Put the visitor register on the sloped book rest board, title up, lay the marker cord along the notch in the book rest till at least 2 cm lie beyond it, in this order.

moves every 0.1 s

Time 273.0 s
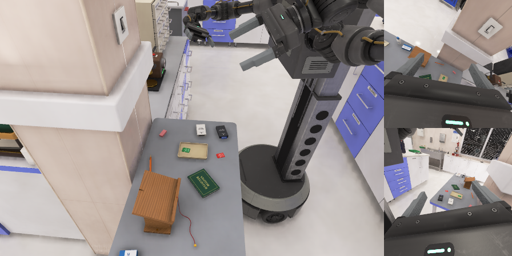C541 R513609528524507403412460475110e548607639 L527560390413550500488479597110e634547358

hold
L500504499499501499500
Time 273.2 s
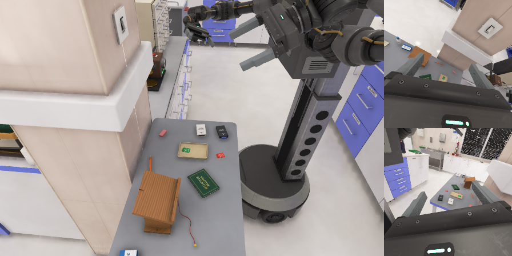C541 R513609528524507403412460475110e548607639 L527560390413550500488479597110e634547358

L501512497498502498500
L502525493496505496500
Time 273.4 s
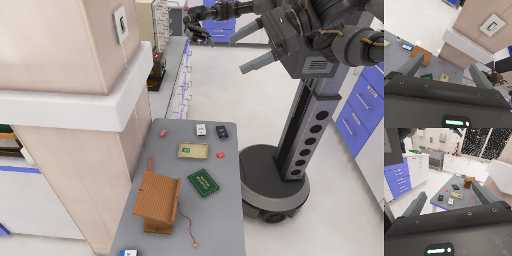C541 R513609528524507403412460475110e548607639 L527563390414551501490481598110e633549357

L503540490493508493496e494529492
L503551488491511491500e501527494
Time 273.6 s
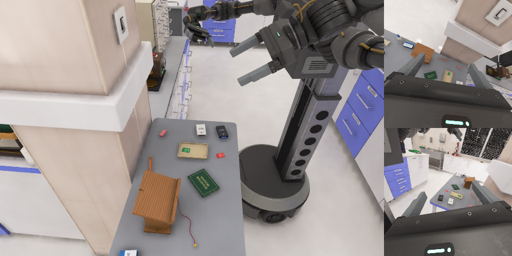C541 R513609528524507403412460475110e548607639 L527572387417556504495487599106e631555355

L504555487491512490500e509517498
L505556487491513490500e512510500
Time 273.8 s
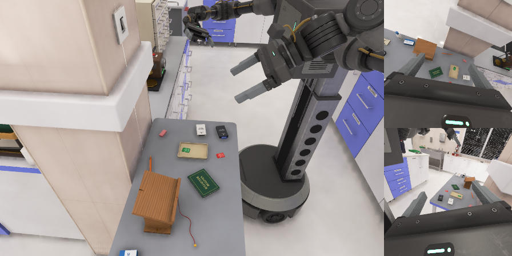C541 R513609528524507403412460475110e548607639 L528583384422562507504493600106e633560354

L505557487491513490497
L504557488492514490500
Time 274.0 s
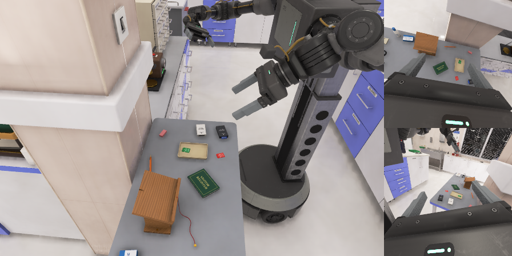C541 R513609528524507403412460475110e548607639 L529595382427568511513499599103e636561354

L502557489493514491500
L499558491493515491500
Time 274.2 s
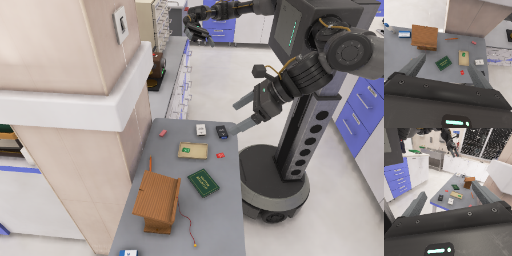C541 R513609528524507403412460475110e548607639 L529607380433573515524503597103e635561354

L496557493493516492497
L493556496494516492500
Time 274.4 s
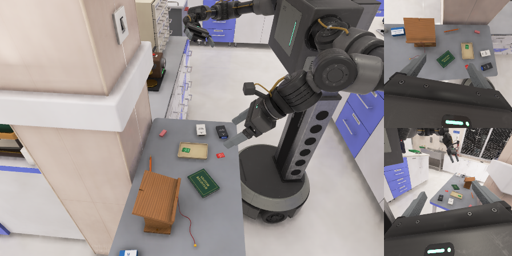C541 R513609528524507403412460475110e548607639 L528619378440578518536505593100e632563353

L491556498494516492500
L487555501495517492500
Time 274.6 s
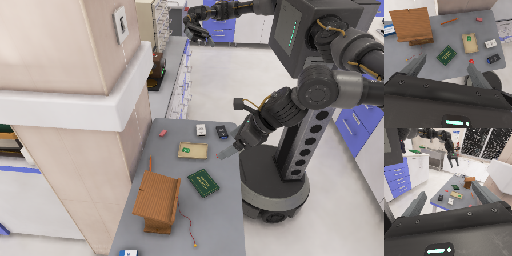C541 R513609528524507403412460475110e548607639 L526631378447582522547507588100e625568352

L484553503496517493497
L482553506496517494500
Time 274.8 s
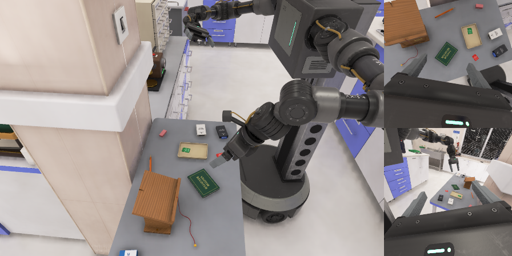C541 R513609528524507403412460475110e548607639 L522642379454585527558506581097e617575351

L481552507496517494500
L480551508497517494500
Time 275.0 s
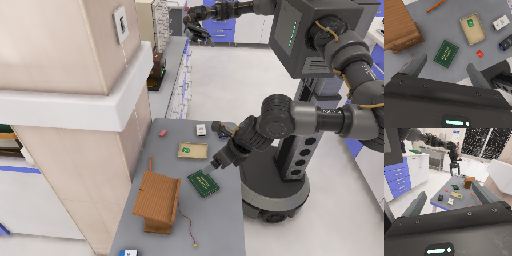C541 R513609528524507403412460475110e548607639 L518653380461587530568505573097e608584352

L480551508498517495497
L483550508499517496500
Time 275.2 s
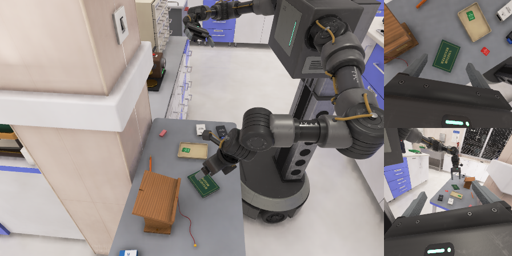C541 R513609528524507403412460475110e548607639 L514664382469589534577503564094e599592355

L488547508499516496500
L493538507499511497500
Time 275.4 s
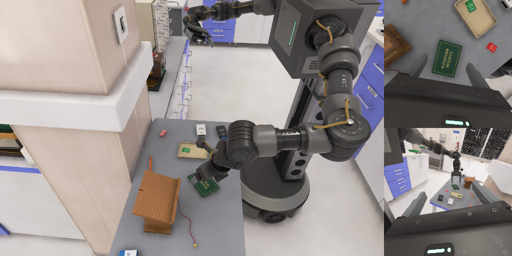C541 R512609528524507403412460475110e548607639 L512673384475590537583501555094e591599358

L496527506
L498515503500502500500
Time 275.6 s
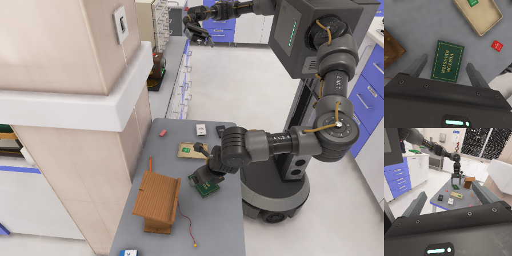C541 R512609528524507403412460475110e548607639 L511678385477590537585500553094e587602360

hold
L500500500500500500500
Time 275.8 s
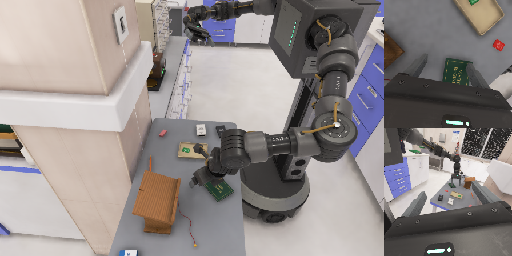C541 R513609528524507403412460475110e548607639 L511679385477590538585500552094e586603361

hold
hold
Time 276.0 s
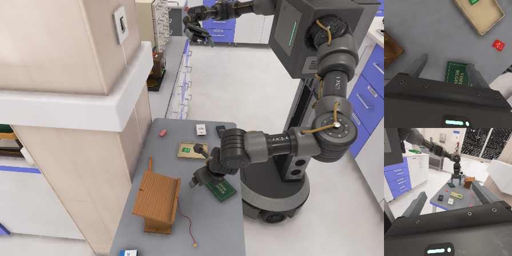C541 R513609528524507403412460475110e548607639 L511679385477590538585500553094e587603360

hold
L501499500
L506498498
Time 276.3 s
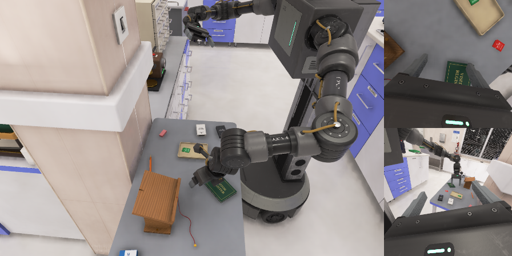C541 R513609528524507403412460475110e548607639 L511679385477590537585500553094e587603360

L513496495500499500500
L525493491500497500500
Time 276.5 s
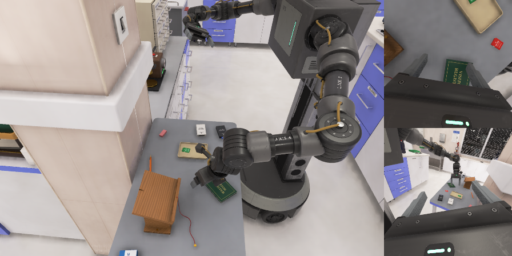C541 R512609528524507403412460475110e548607639 L513678384476590537585500553094e589601359

L534492489500497500500
L531494490500497500500
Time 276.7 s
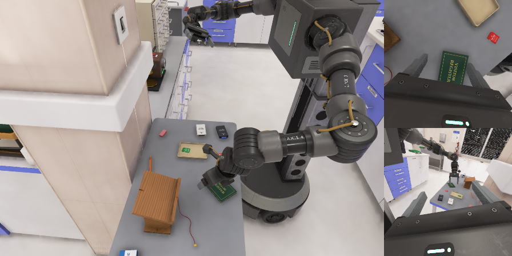C541 R512609528524507403412460475110e548607639 L520676382476590536583500555094e597598356

L521499493500498500500
L510506498
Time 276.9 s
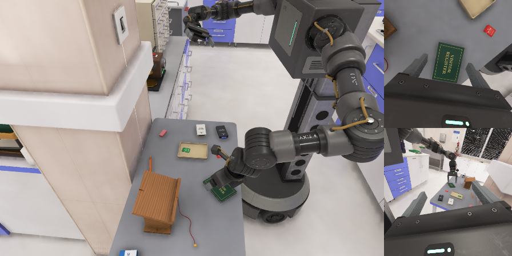C541 R513609528524507403412460475110e548607639 L525676380475590536582501557094e601595355

L502511501
hold
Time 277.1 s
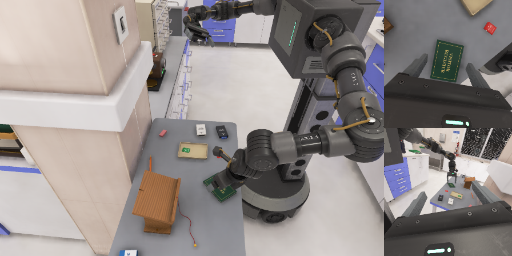C541 R513609528524507403412460475110e548607639 L526678380475590536582500557094e602596355

L500503500500499500500
hold
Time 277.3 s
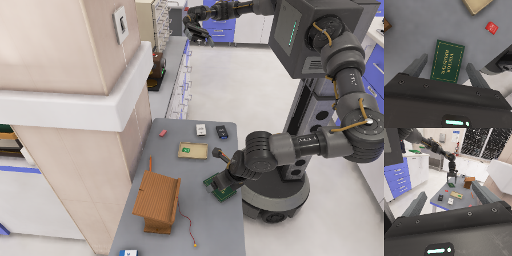C541 R512609528524507403412460475110e548607639 L526679380475590536582500557094e601596355

hold
hold
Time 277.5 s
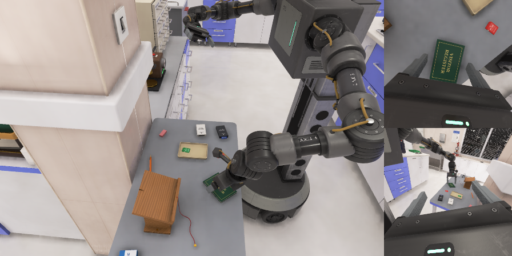C541 R513609528524507403412460475110e548607639 L526679380475590536582500557094e602596355

L499504501
L498508501500501500500
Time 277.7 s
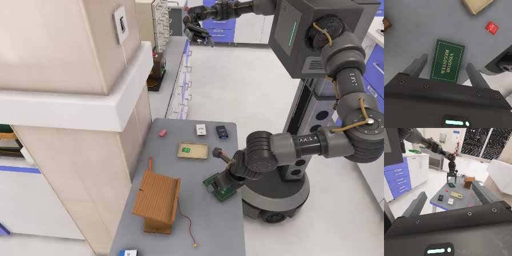C541 R513609528524507403412460475110e548607639 L526679380475590536582500557094e601596355

L498510501
L498509502
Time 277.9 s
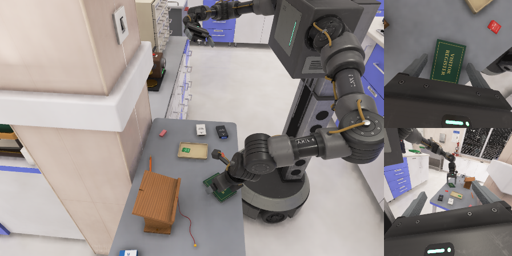C541 R513609528524507403412460475110e548607639 L525681381475590536582500557094e600598355

L499506502
hold
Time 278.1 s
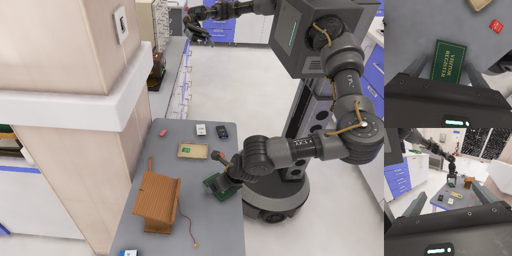C541 R513609528524507403412460475110e548607639 L525683381475590536582500557094e600599356

hold
L501500500500500500471
hold
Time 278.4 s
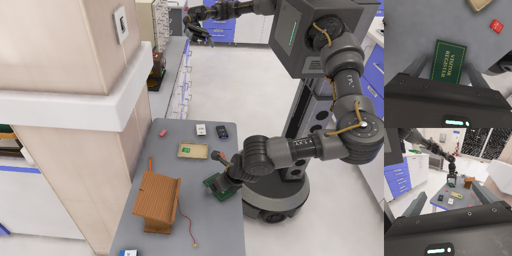C541 R513609528524507403412460475110e548607639 L525683381475590536582500557094e600599356

hold
hold
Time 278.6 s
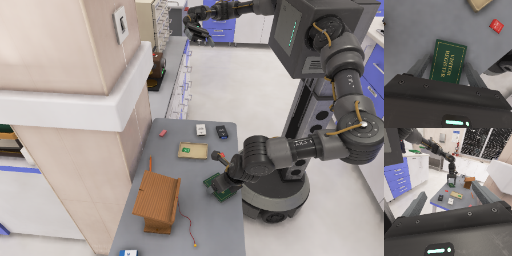C541 R513609528524507403412460475110e548607639 L525683381475590536582500557077e600599356

hold
hold
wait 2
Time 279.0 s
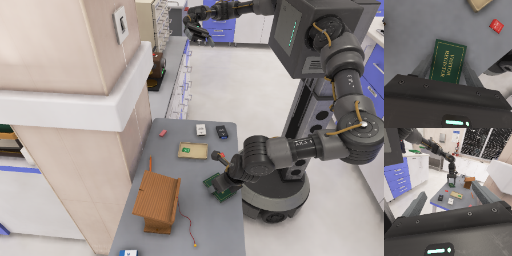C541 R513609528524507403412460475110e548607639 L525683381475590536582500557073e600599356

L498493499500499500490
L497485498500497499500
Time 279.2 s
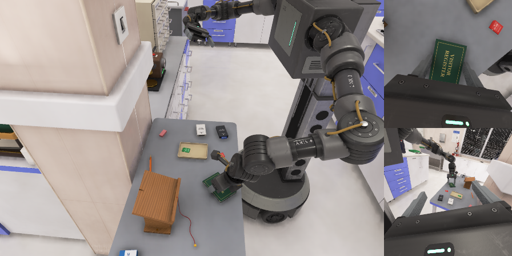C541 R513609528524507403412460475110e548607639 L525681381475590536582500557073e600598355

L494478496499490497500
L491474495499482495500
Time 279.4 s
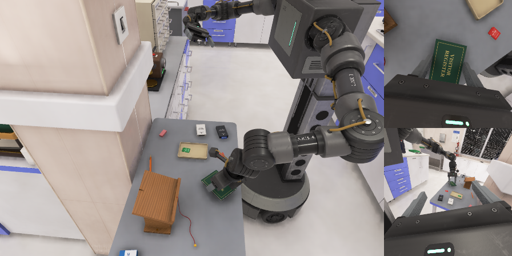C541 R513609528524507403412460475110e548607639 L523677380474591533576498565073e600597355

L488471493499474493500
L487471491499469492500
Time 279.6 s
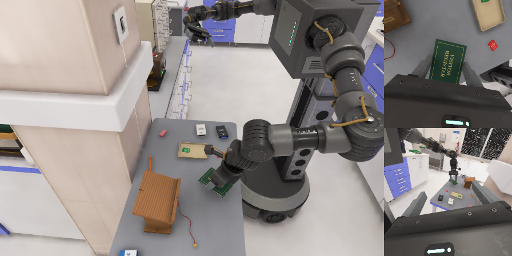C541 R513609528524507403412460475110e548607639 L521670378473592527561495579073e599595355

L486472491499466492500
L485472491499464494500
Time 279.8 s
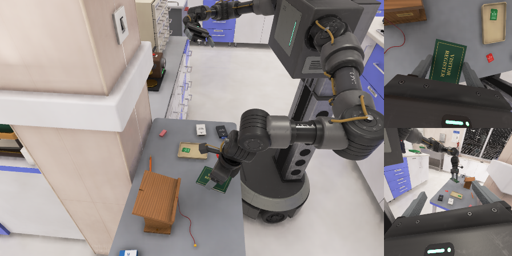C541 R513609528524507403412460475110e548607639 L518665376472594520540493591073e597594355

L483473490498463495500e483493503
L482476489499463497500e481489503
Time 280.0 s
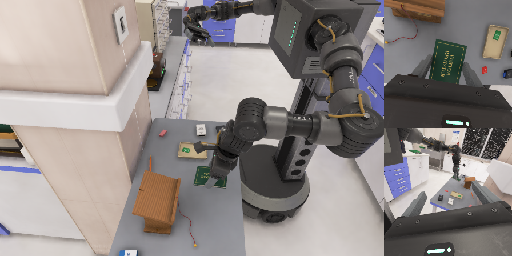C541 R513609528524507403412460475110e548607639 L514659374471595511514493599073e594593356

L480479488499464499500e482485503
L479482487499463500500e481484504
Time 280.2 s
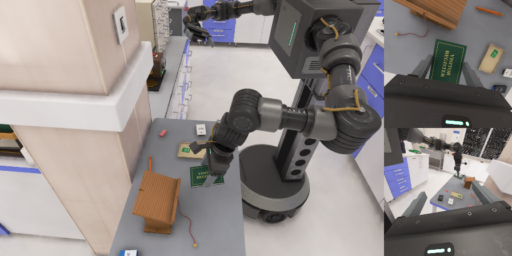C541 R513609528524507403412460475110e548607639 L510655371469595503488494599073e590590356

L477485486500463501500e478486506
L476488486500464503500e477486507
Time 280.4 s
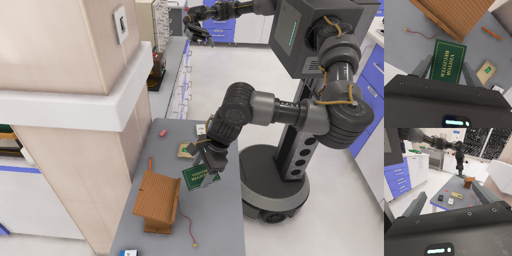C541 R513609528524507403412460475110e548607639 L505652368469595495463493593073e586587358

L474490485500464505500e477486508
L472492484500464507500e475487510
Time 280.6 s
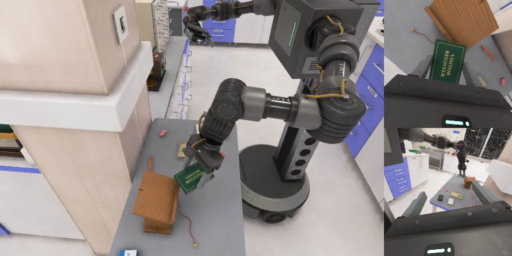C541 R513609528524507403412460475110e548607639 L500650365468594487441491580073e581584359

L471495483500464508500e475489511
L471497483500464509500
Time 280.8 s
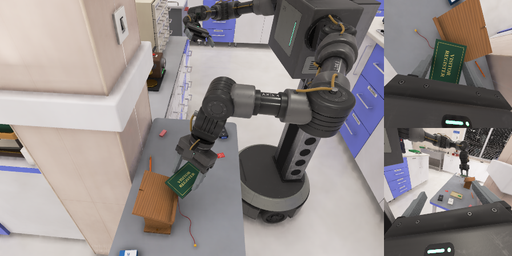C541 R513609528524507403412460475110e548607639 L494649361467592478423487562073e576582361

L470497483500465511500
L470498483501466512500
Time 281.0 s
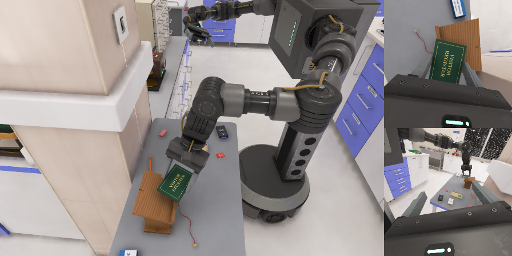C541 R513609528524507403412460475110e548607639 L487649358466589470411480541073e570582364

L471500485501469513500
L472502487500473512500
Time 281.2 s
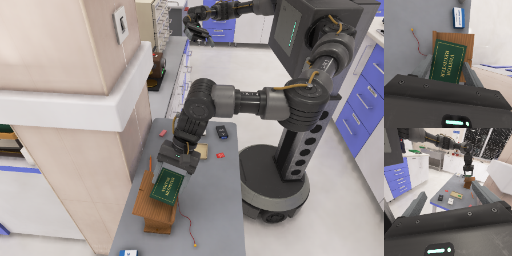C541 R513609528524507403412460475110e548607639 L481649354466587463406472521073e565583368

L478506492500482509500
L485508497500491505500
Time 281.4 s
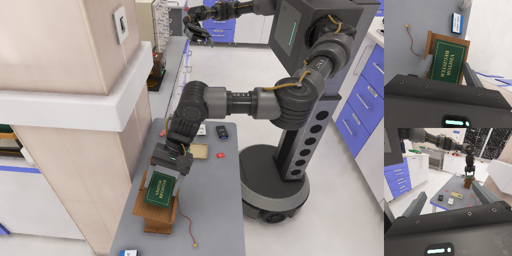C541 R512609528524507403412460475110e548607639 L477650353465585460406467510073e561584371

L493507499
L498503500
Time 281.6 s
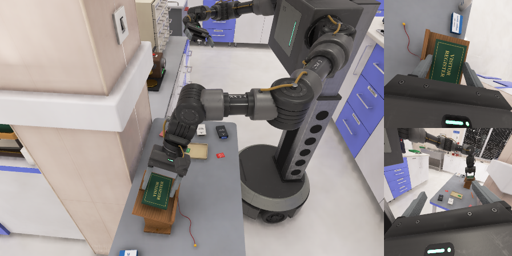C541 R512609528524507403412460475110e548607639 L476651353465584459406466509073e560585372

hold
hold
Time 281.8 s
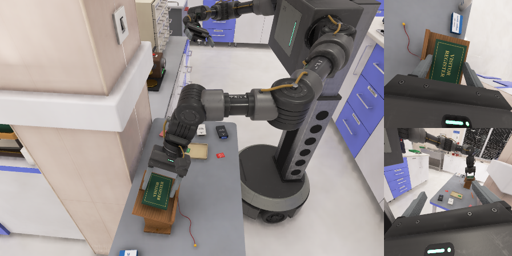C541 R513609528524507403412460475110e548607639 L476651353465584459407466509073e560585372

hold
L499506501
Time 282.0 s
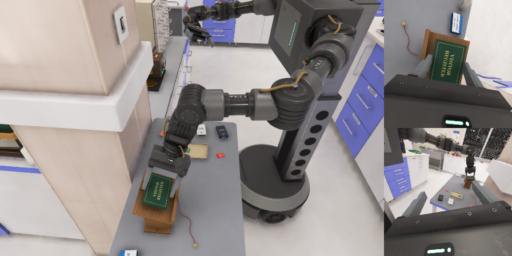C541 R513609528524507403412460475110e548607639 L476651353465584459407466509073e560585372

L499511501
L499513501
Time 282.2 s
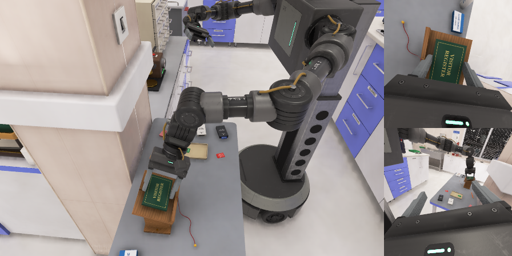C541 R513609528524507403412460475110e548607639 L475654353465584459406466509073e559586372

L499510500500500500510
L500506500500500500507
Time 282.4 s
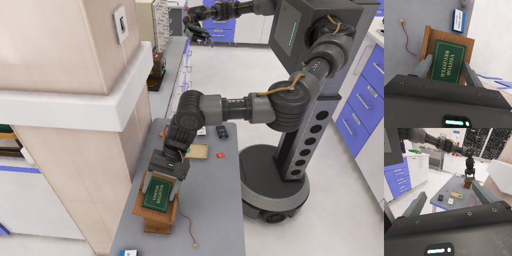C541 R513609528524507403412460475110e548607639 L475656353465584459406466509073e559588373

hold
hold
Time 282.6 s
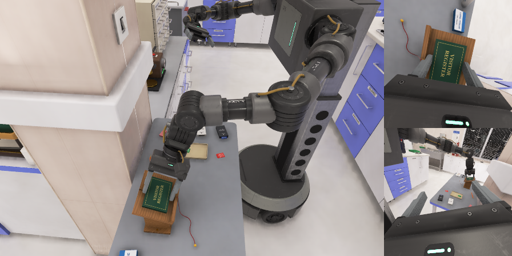C541 R513609528524507403412460475110e548607639 L475656353465584459406466509073e559588373

L500500500
hold
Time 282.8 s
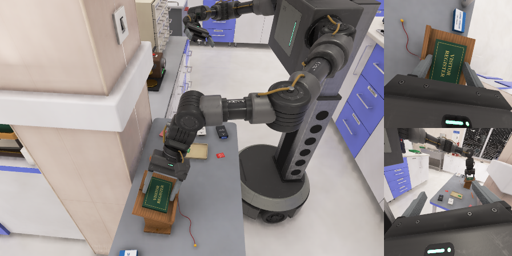C541 R513609528524507403412460475110e548607639 L475656353465584459406466509079e559588373

hold
hold
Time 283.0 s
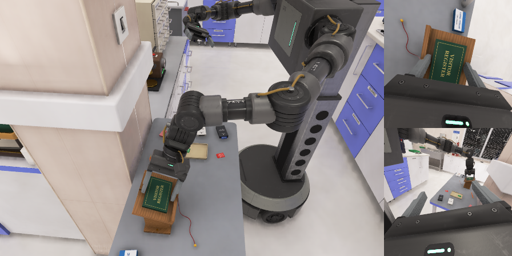C541 R513609528524507403412460475110e548607639 L475656353465584459406466509080e559588373

L500499500500500499500
L501496500499500492500
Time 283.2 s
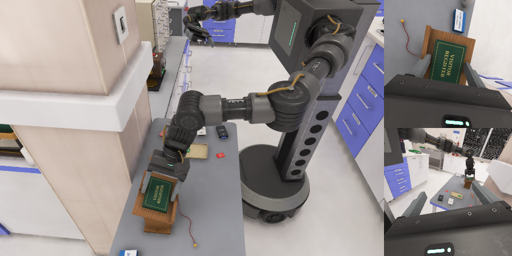C541 R513609528524507403412460475110e548607639 L476656353467585459406467509080e559588373

L502493500499500485500
L505494501499500486500
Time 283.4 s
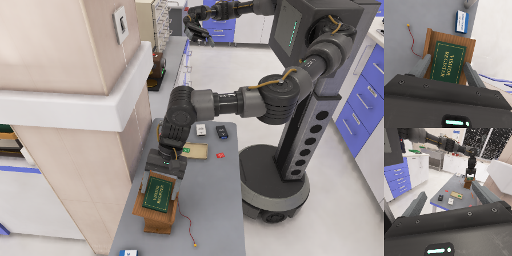C541 R513609528524507403412460475110e548607639 L476655353476588459403478510080e553586377

L509498501499500490500
L511501499
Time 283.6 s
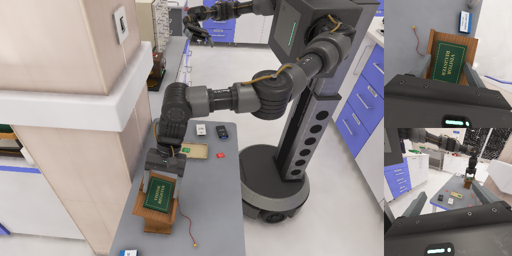C541 R512609528524507403412460475110e548607639 L478655353481589458402484510080e550584380

L509502498
L505502498
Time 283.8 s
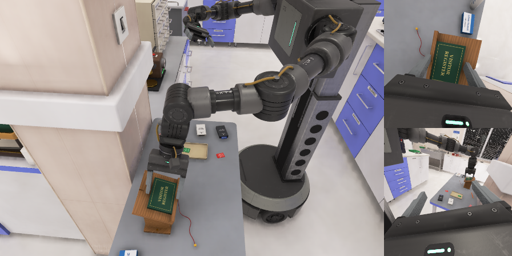C541 R513609528524507403412460475110e548607639 L480655353482589458402484510080e551585379

hold
hold
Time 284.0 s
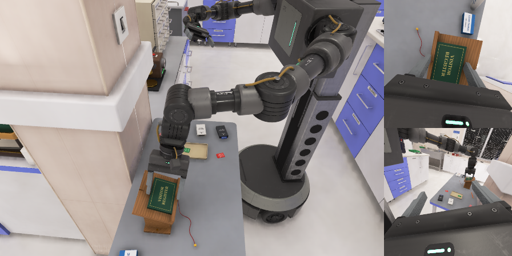C541 R513609528524507403412460475110e548607639 L480655353482589458402484510080e552585379

R500500501
hold
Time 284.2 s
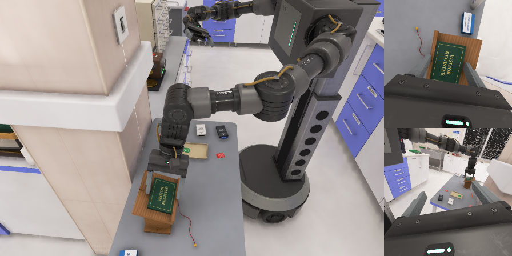C541 R513609528524507403412460475110e548607639 L479655353482589458402484510080e551585379

L502496500500500499500
L504488500
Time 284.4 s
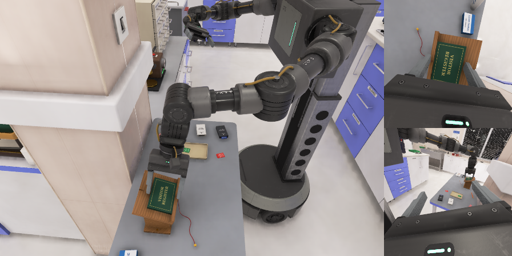C541 R513609528524507403412460475110e548607639 L480654353482589458402485510080e551585379

L507483498500502499494
L513483495500506499500e515487485
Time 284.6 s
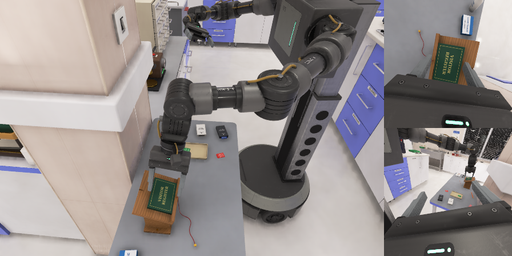C541 R512609528524507403412460475110e548607639 L481650353482589458402486512074e552583378

L520490486500511498488e524483478
L526501476500516496500e532487472
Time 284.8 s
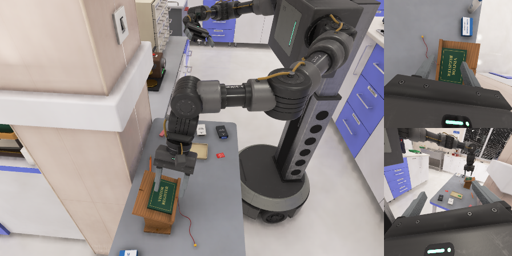C541 R513609528524507403412460475110e548607639 L486649349480589460403487521064e557579374

L530510468500518495490
L530515465500520496500
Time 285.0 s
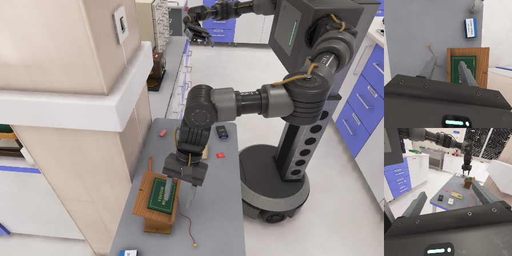C541 R513609528524507403412460475110e548607639 L492651342478590462406491534054e565578368

L526520468499520497490
L523526472499520497500
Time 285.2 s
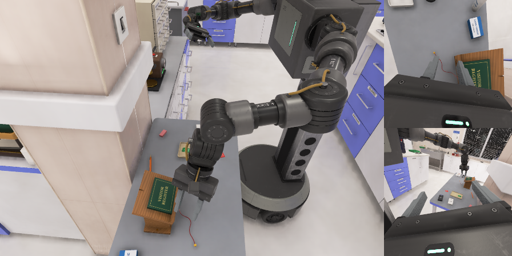C541 R513609528524507403412460475110e548607639 L497656336475590465412494547044e573580363

L518533478499520497490
L515540481498520497500
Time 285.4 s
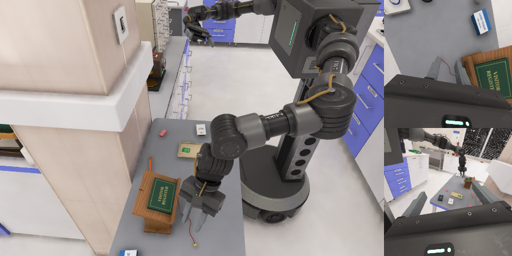C541 R513609528524507403412460475110e548607639 L501663331472591468420496559034e578582361

L509544486498519498491
L503543490498518498500
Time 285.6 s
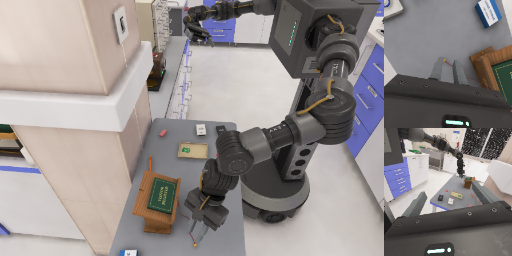C541 R513609528524507403412460475110e548607639 L503673329470591471428498570025e580586360

L499536493498514499500
L497526496499508500500
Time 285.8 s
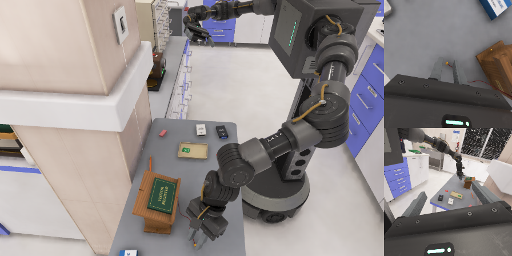C541 R513609528524507403412460475110e548607639 L502680327468591473435500576025e579589361

L497515499500503500500
L499506500500501500500
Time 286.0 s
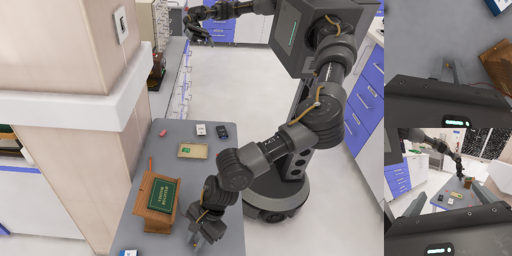C541 R513609528524507403412460475110e548607639 L502682327468591473436500577025e577591362

hold
hold
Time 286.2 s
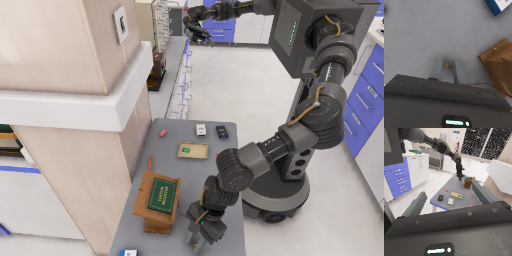C541 R513609528524507403412460475110e548607639 L502682327467591473436500577025e577591362

hold
L500501501500500500493
L500503501500500500475
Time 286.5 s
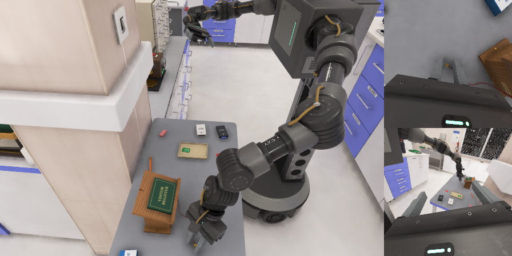C541 R513609528524507403412460475110e548607639 L502683327467591473436500577025e577591362

hold
hold
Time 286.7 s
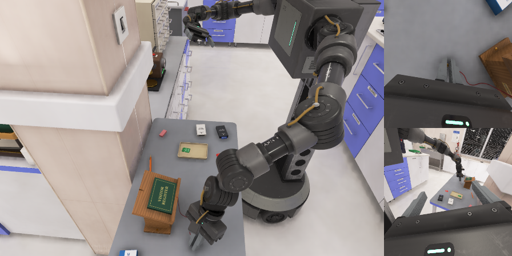C541 R513609528524507403412460475110e548607639 L502683327467591473436500577006e577592362

hold
hold
hold
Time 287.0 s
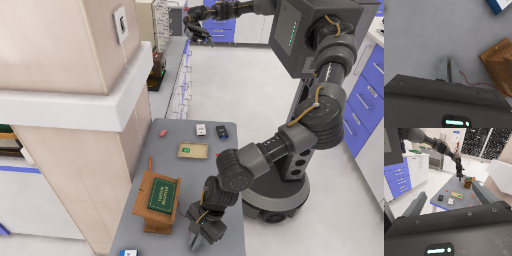C541 R513609528524507403412460475110e548607639 L502683327467591473436500577006e577592362

L500493501
L500484501500501501500
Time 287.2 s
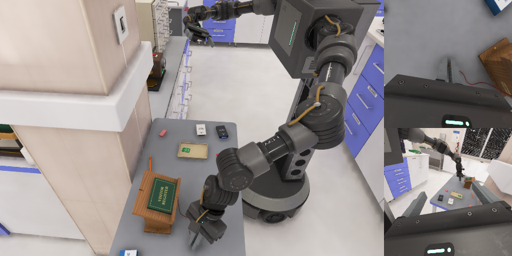C541 R513609528524507403412460475110e548607639 L502681327467591473436500577006e578591362

L500472503500503502500
L500463507500505503500
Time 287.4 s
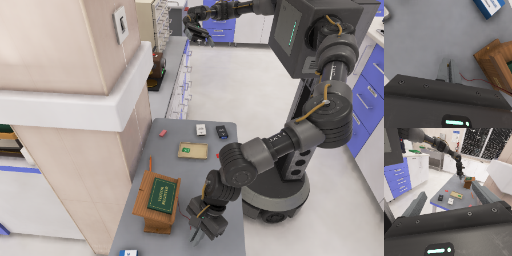C541 R512609528524507403412460475110e548607639 L502675328465590474439499579006e580589360

L499455514500507504500
L498450519500508505500
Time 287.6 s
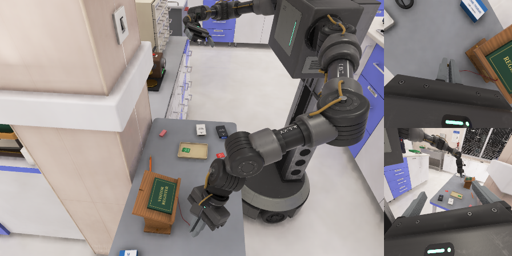C541 R513609528524507403412460475110e548607639 L501665331461589476443497582006e585585358

L497448522499509506500
L494447524499510507500
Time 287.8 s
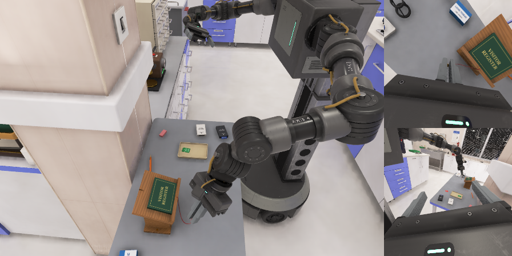C541 R513609528524507403412460475110e548607639 L501655336455586477449496586006e590581356

L488448524499511507500
Re499500500 L482451524498512507500e506486498
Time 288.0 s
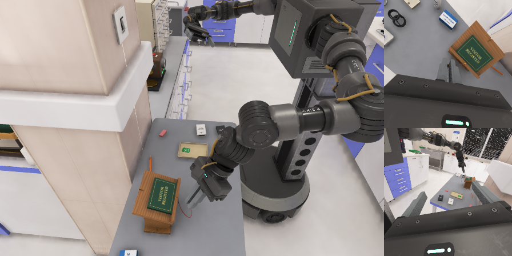C541 R513609528524507403412460475110e548607639 L498644341449584480456494590006e594579354

L473455524497512508500
L465460523497511508500
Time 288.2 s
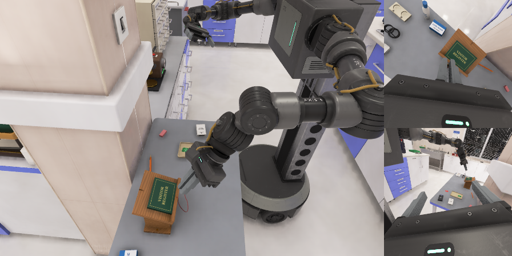C541 R513609528524507403412460475110e548607639 L492635346443580483464494593006e594576354

L457467521497510508500
L452473519497510509500
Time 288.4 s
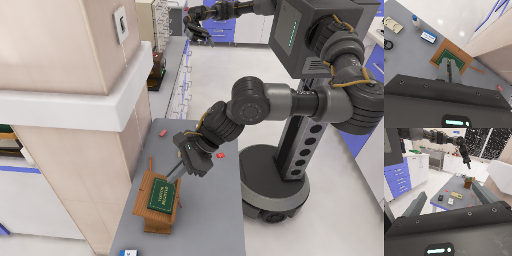C541 R513609528524507403412460475110e548607639 L483628350437577486471494596006e589574356

L447480517497510509500
L445488514496509508500
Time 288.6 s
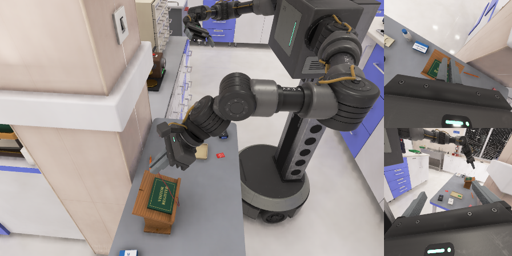C541 R513609528524507403412460475110e548607639 L472625353432572489479495598006e583574358

L444496512496507508500
L443504509496506507500
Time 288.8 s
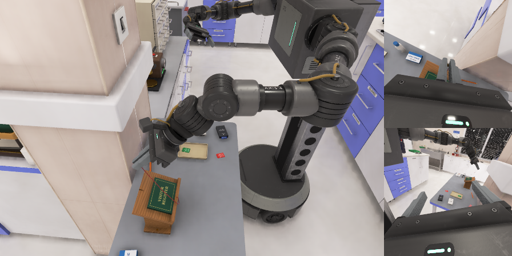C541 R513609528524507403412460475110e548607639 L460624356428569491484496599006e574574362

L447511506497506506500
L452515505497505506500
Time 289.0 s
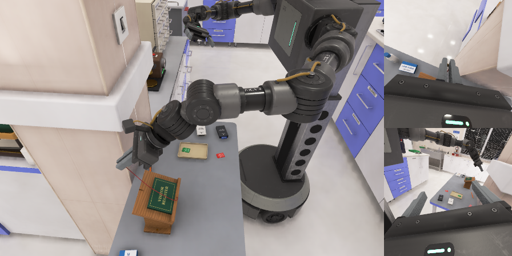C541 R513609528524507403412460475110e548607639 L449626357425566493488498599006e565576368

L461520504497503505500
L468524503498502504500
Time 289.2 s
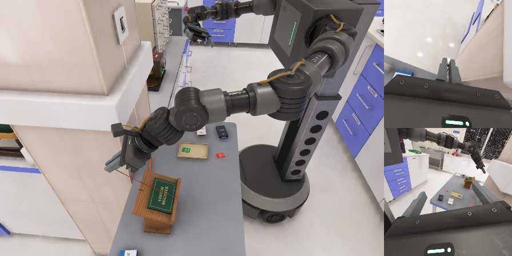C541 R513609528524507403412460475110e548607639 L441631358423563493491499600006e557579373

L477522501
L485516501499501502500
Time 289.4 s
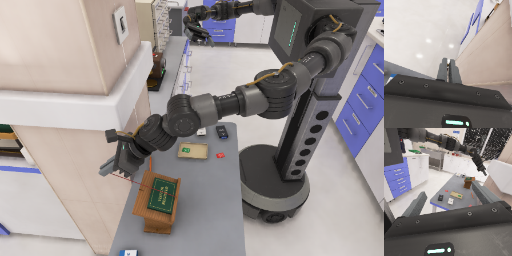C541 R513609528524507403412460475110e548607639 L437635358422562494492499600006e552582379

L493509500
L498503500
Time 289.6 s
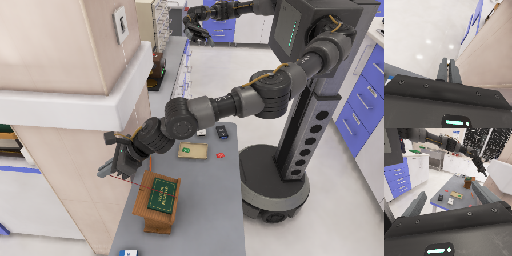C541 R513609528524507403412460475110e548607639 L436637358421561494492500600006e550584381

L500500500
hold
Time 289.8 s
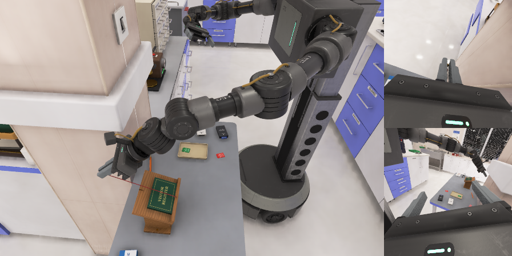C541 R513609528524507403412460475110e548607639 L436636358421561494492500600006e550584381

hold
hold
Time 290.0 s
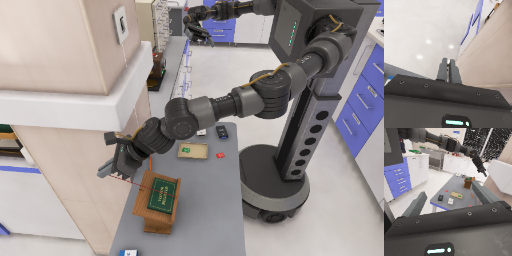C541 R513609528524507403412460475110e548607639 L436637358421561494492500600006e550584381

hold
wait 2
L497505498
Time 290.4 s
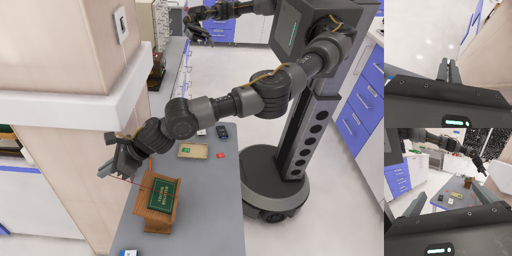C541 R513609528524507403412460475110e548607639 L436636358421561494492500600006e550584381

L495512497
L493518498500499501500
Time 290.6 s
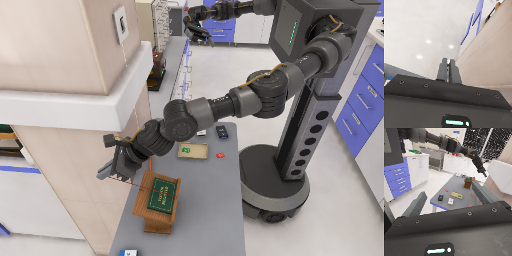C541 R513609528524507403412460475110e548607639 L435639358421562494492500600006e548585383

L493521498500497502500
L495522499499496503500
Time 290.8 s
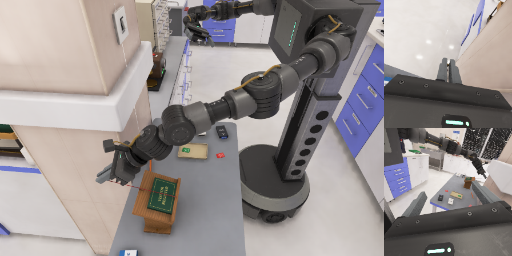C541 R513609528524507403412460475110e548607639 L433643357421561493490500600006e546589386

L497522500499496503500
L500522500500497501500
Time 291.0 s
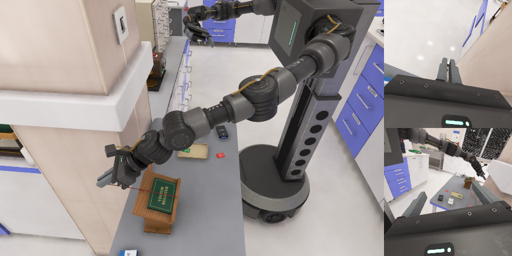C541 R513609528524507403412460475110e548607639 L433647357420559490488500599006e546592387

L503521500501497498500
L511516498501497494500
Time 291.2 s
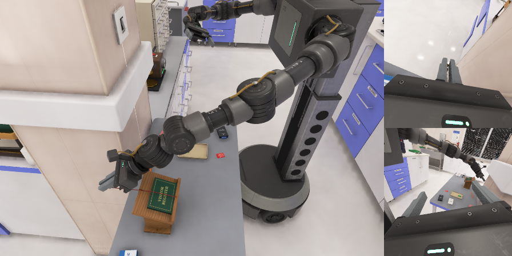C541 R513609528524507403412460475110e548607639 L433652357421560489486500599006e545594389

L519511498501497490500
L520506497501497490500
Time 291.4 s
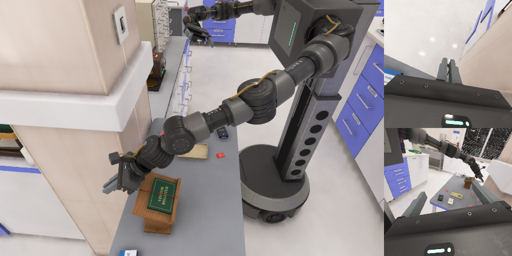C541 R512609528524507403412460475110e548607639 L437655357425565487483500599006e546594387

L515504499501498492500
L507502500501499495500
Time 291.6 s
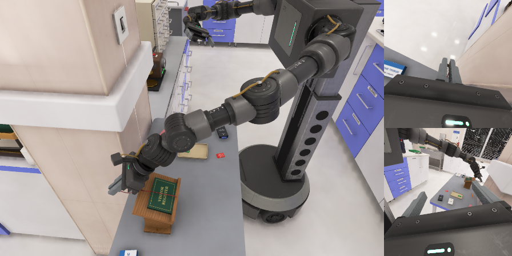C541 R513609528524507403412460475110e548607639 L440656356429569487482500598006e547592386

hold
hold
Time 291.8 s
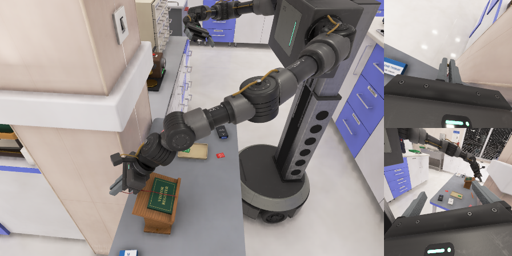C541 R513609528524507403412460475110e548607639 L440656356430571487481500598006e546591386

hold
hold
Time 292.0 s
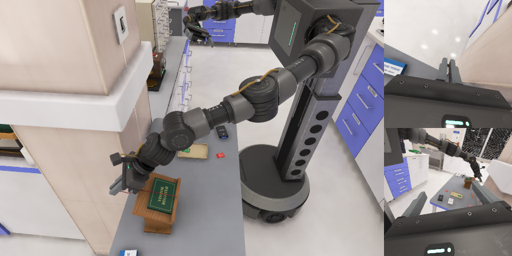C541 R513609528524507403412460475110e548607639 L440656356431571487481500598006e546591386

hold
hold
L500500500500500500516
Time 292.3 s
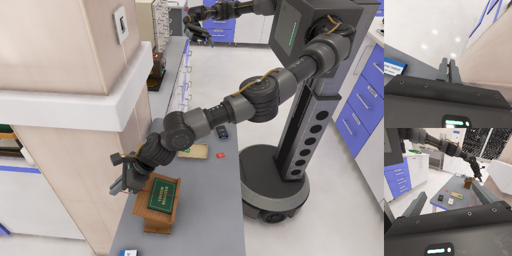C541 R513609528524507403412460475110e548607639 L440656356430571487481500598006e546591386

hold
hold
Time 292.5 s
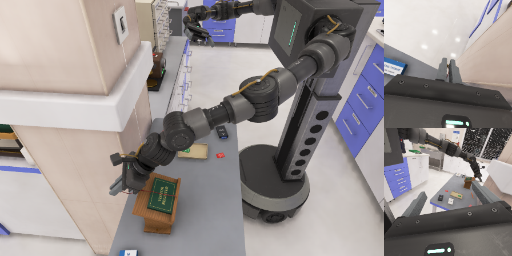C541 R513609528524507403412460475110e548607639 L440656356430571487481500598014e546591386

hold
hold
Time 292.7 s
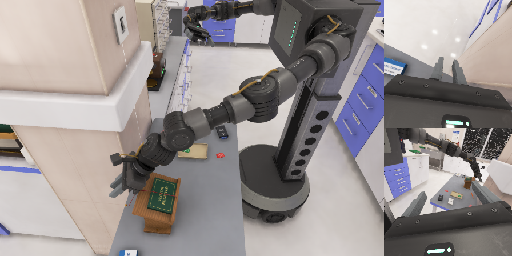C541 R513609528524507403412460475110e548607639 L440656356430571487481500598022e546591386

hold
L502497500500500500506
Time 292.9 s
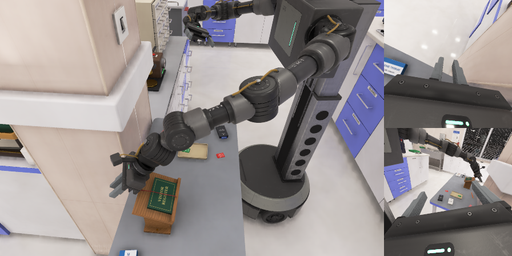C541 R513609528524507403412460475110e548607639 L440656356430571487481500598022e546591386

L505491499
L512480496500500500518
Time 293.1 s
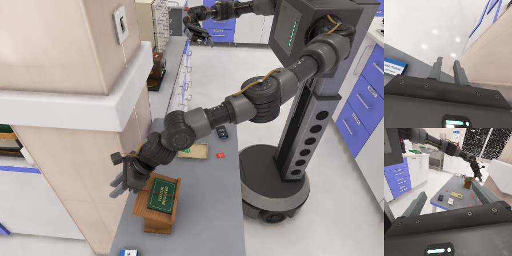C541 R512609528524507403412460475110e548607639 L441654356430571487481500598028e548590384

L521470493501500499500
L532464492501499497524e533471466
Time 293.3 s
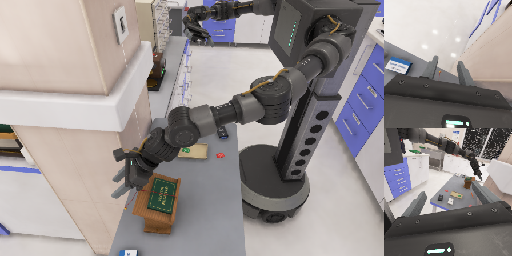C541 R512609528524507403412460475110e548607639 L445649355431571487481500598046e553587378

L541467492501497495500
L547471492502496494526
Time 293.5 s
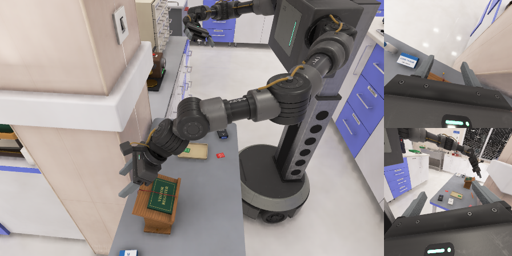C541 R513609528524507403412460475110e548607639 L453641353433573486479500598066e560581371

L549474492502496493500
L549476491502496493523
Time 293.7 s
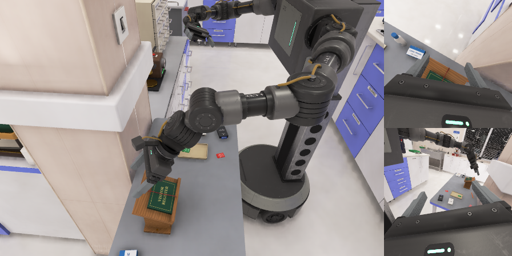C541 R513609528524507403412460475110e548607639 L463636351437576485476500597086e568577365

L548478492502497493500
L540481493502497493510
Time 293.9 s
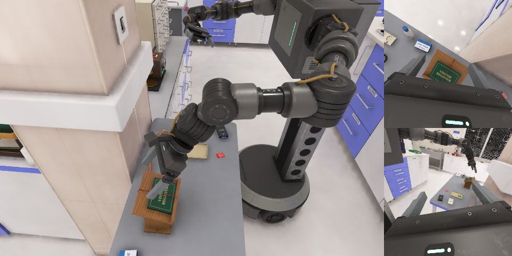C541 R513609528524507403412460475110e548607639 L473631350441579484474500596103e576574361

L528487496501498495500
L515493498501498497500
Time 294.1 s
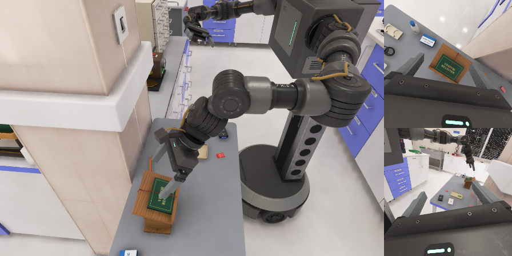C541 R513609528524507403412460475110e548607639 L479628349444581484472500596110e579572360

L506498499
L501499500500500499500
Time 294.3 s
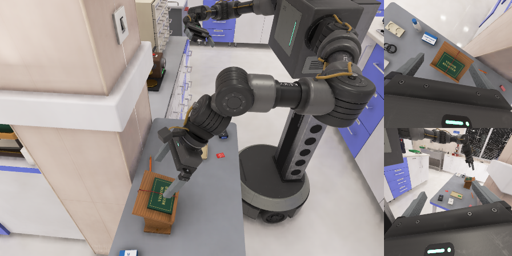C541 R513609528524507403412460475110e548607639 L481628348445582483471500596110e580572359

hold
hold
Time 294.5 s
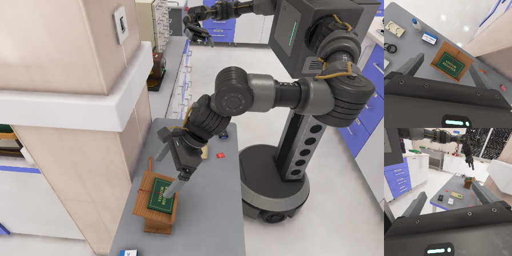C541 R513609528524507403412460475110e548607639 L481628348445582483471500596110e580572359

hold
hold
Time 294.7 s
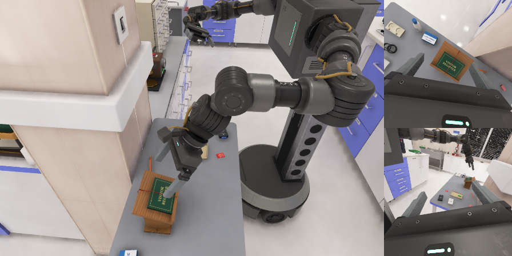C541 R513609528524507403412460475110e548607639 L481628349445582483471500596110e580572359

L500500500
hold
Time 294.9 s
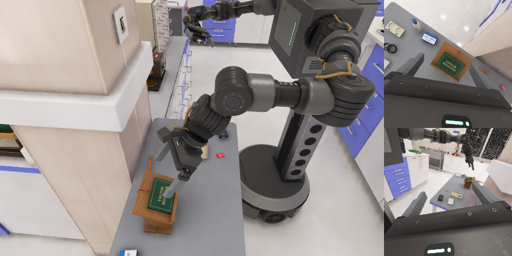C541 R513609528524507403412460475110e548607639 L481628349445582483471500596110e580572359

hold
hold
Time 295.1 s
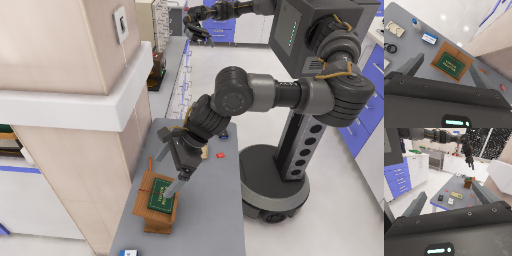C541 R513609528524507403412460475110e548607639 L481628348445582483471500596110e580572359

hold
hold
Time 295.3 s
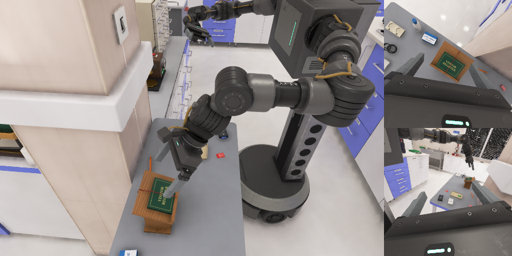C541 R513609528524507403412460475110e548607639 L481628349445582483471500596110e580572359

hold
hold
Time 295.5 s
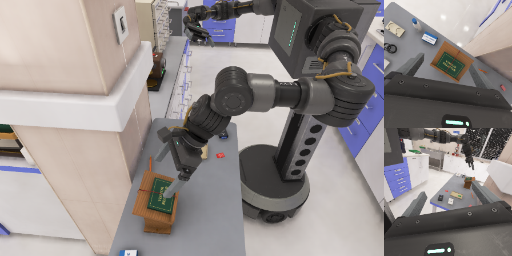C541 R513609528524507403412460475110e548607639 L481628348445582483471500596110e580572359

hold
hold
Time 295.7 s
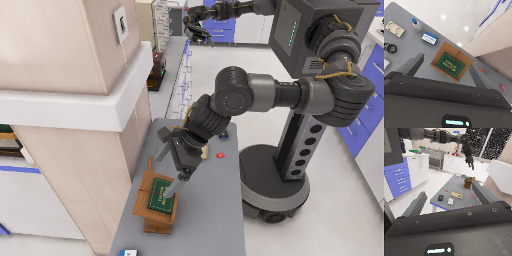C541 R513609528524507403412460475110e548607639 L481628348445582483471500596110e580572359

hold
hold
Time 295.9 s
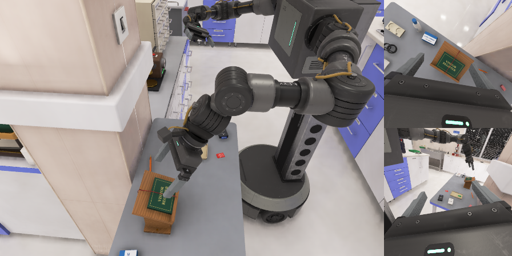C541 R513609528524507403412460475110e548607639 L481628348445582483471500596110e580572359

hold
hold
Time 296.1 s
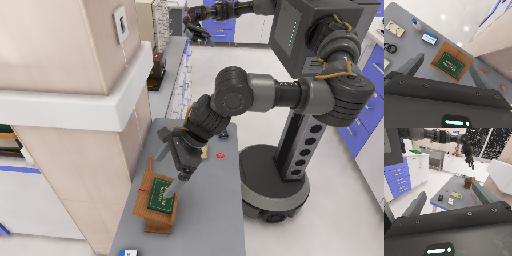C541 R513609528524507403412460475110e548607639 L481628348445582483471500596110e580572359

hold
hold
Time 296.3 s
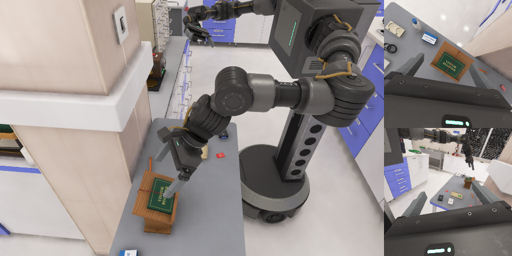C541 R513609528524507403412460475110e548607639 L481628348445582483471500596110e580572359

hold
hold
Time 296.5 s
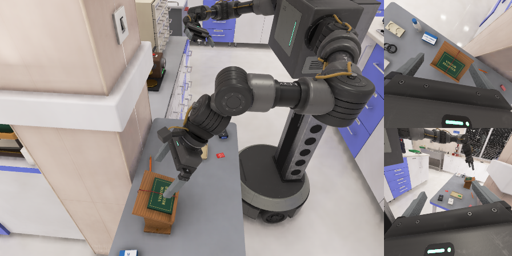C541 R513609528524507403412460475110e548607639 L481628348445582483471500596110e580572359

hold
hold
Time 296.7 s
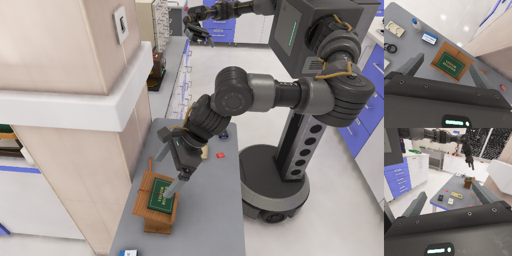C541 R513609528524507403412460475110e548607639 L481628348445582483471500596110e580572359

hold
hold
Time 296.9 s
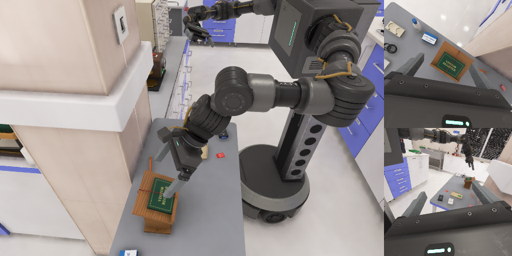C541 R513609528524507403412460475110e548607639 L481628348445582483471500596110e580572359

hold
hold
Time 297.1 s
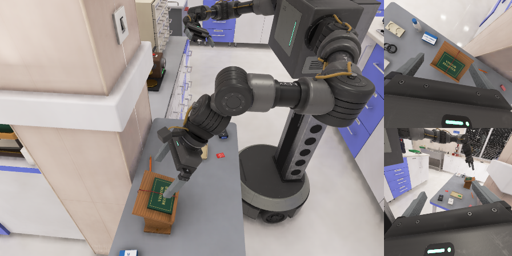C541 R513609528524507403412460475110e548607639 L481628348445582483471500596110e580572359

hold
hold
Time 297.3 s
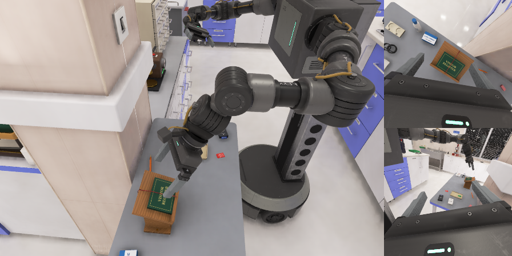C541 R513609528524507403412460475110e548607639 L481628348445582483471500596110e580572359

hold
hold
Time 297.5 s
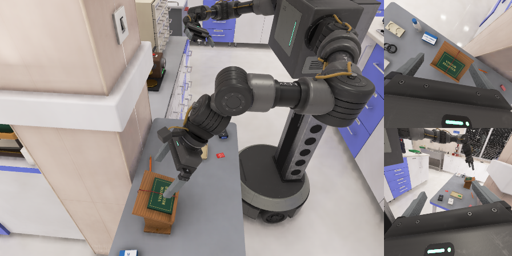C541 R513609528524507403412460475110e548607639 L481628348445582483471500596110e580572359

hold
hold
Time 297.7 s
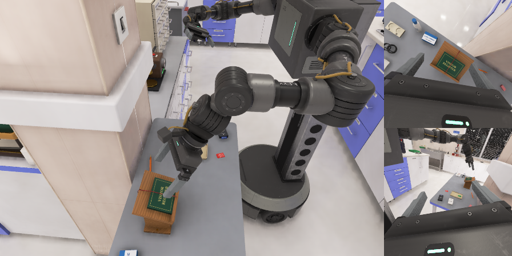C541 R513609528524507403412460475110e548607639 L481628348445582483471500596110e580572359

done
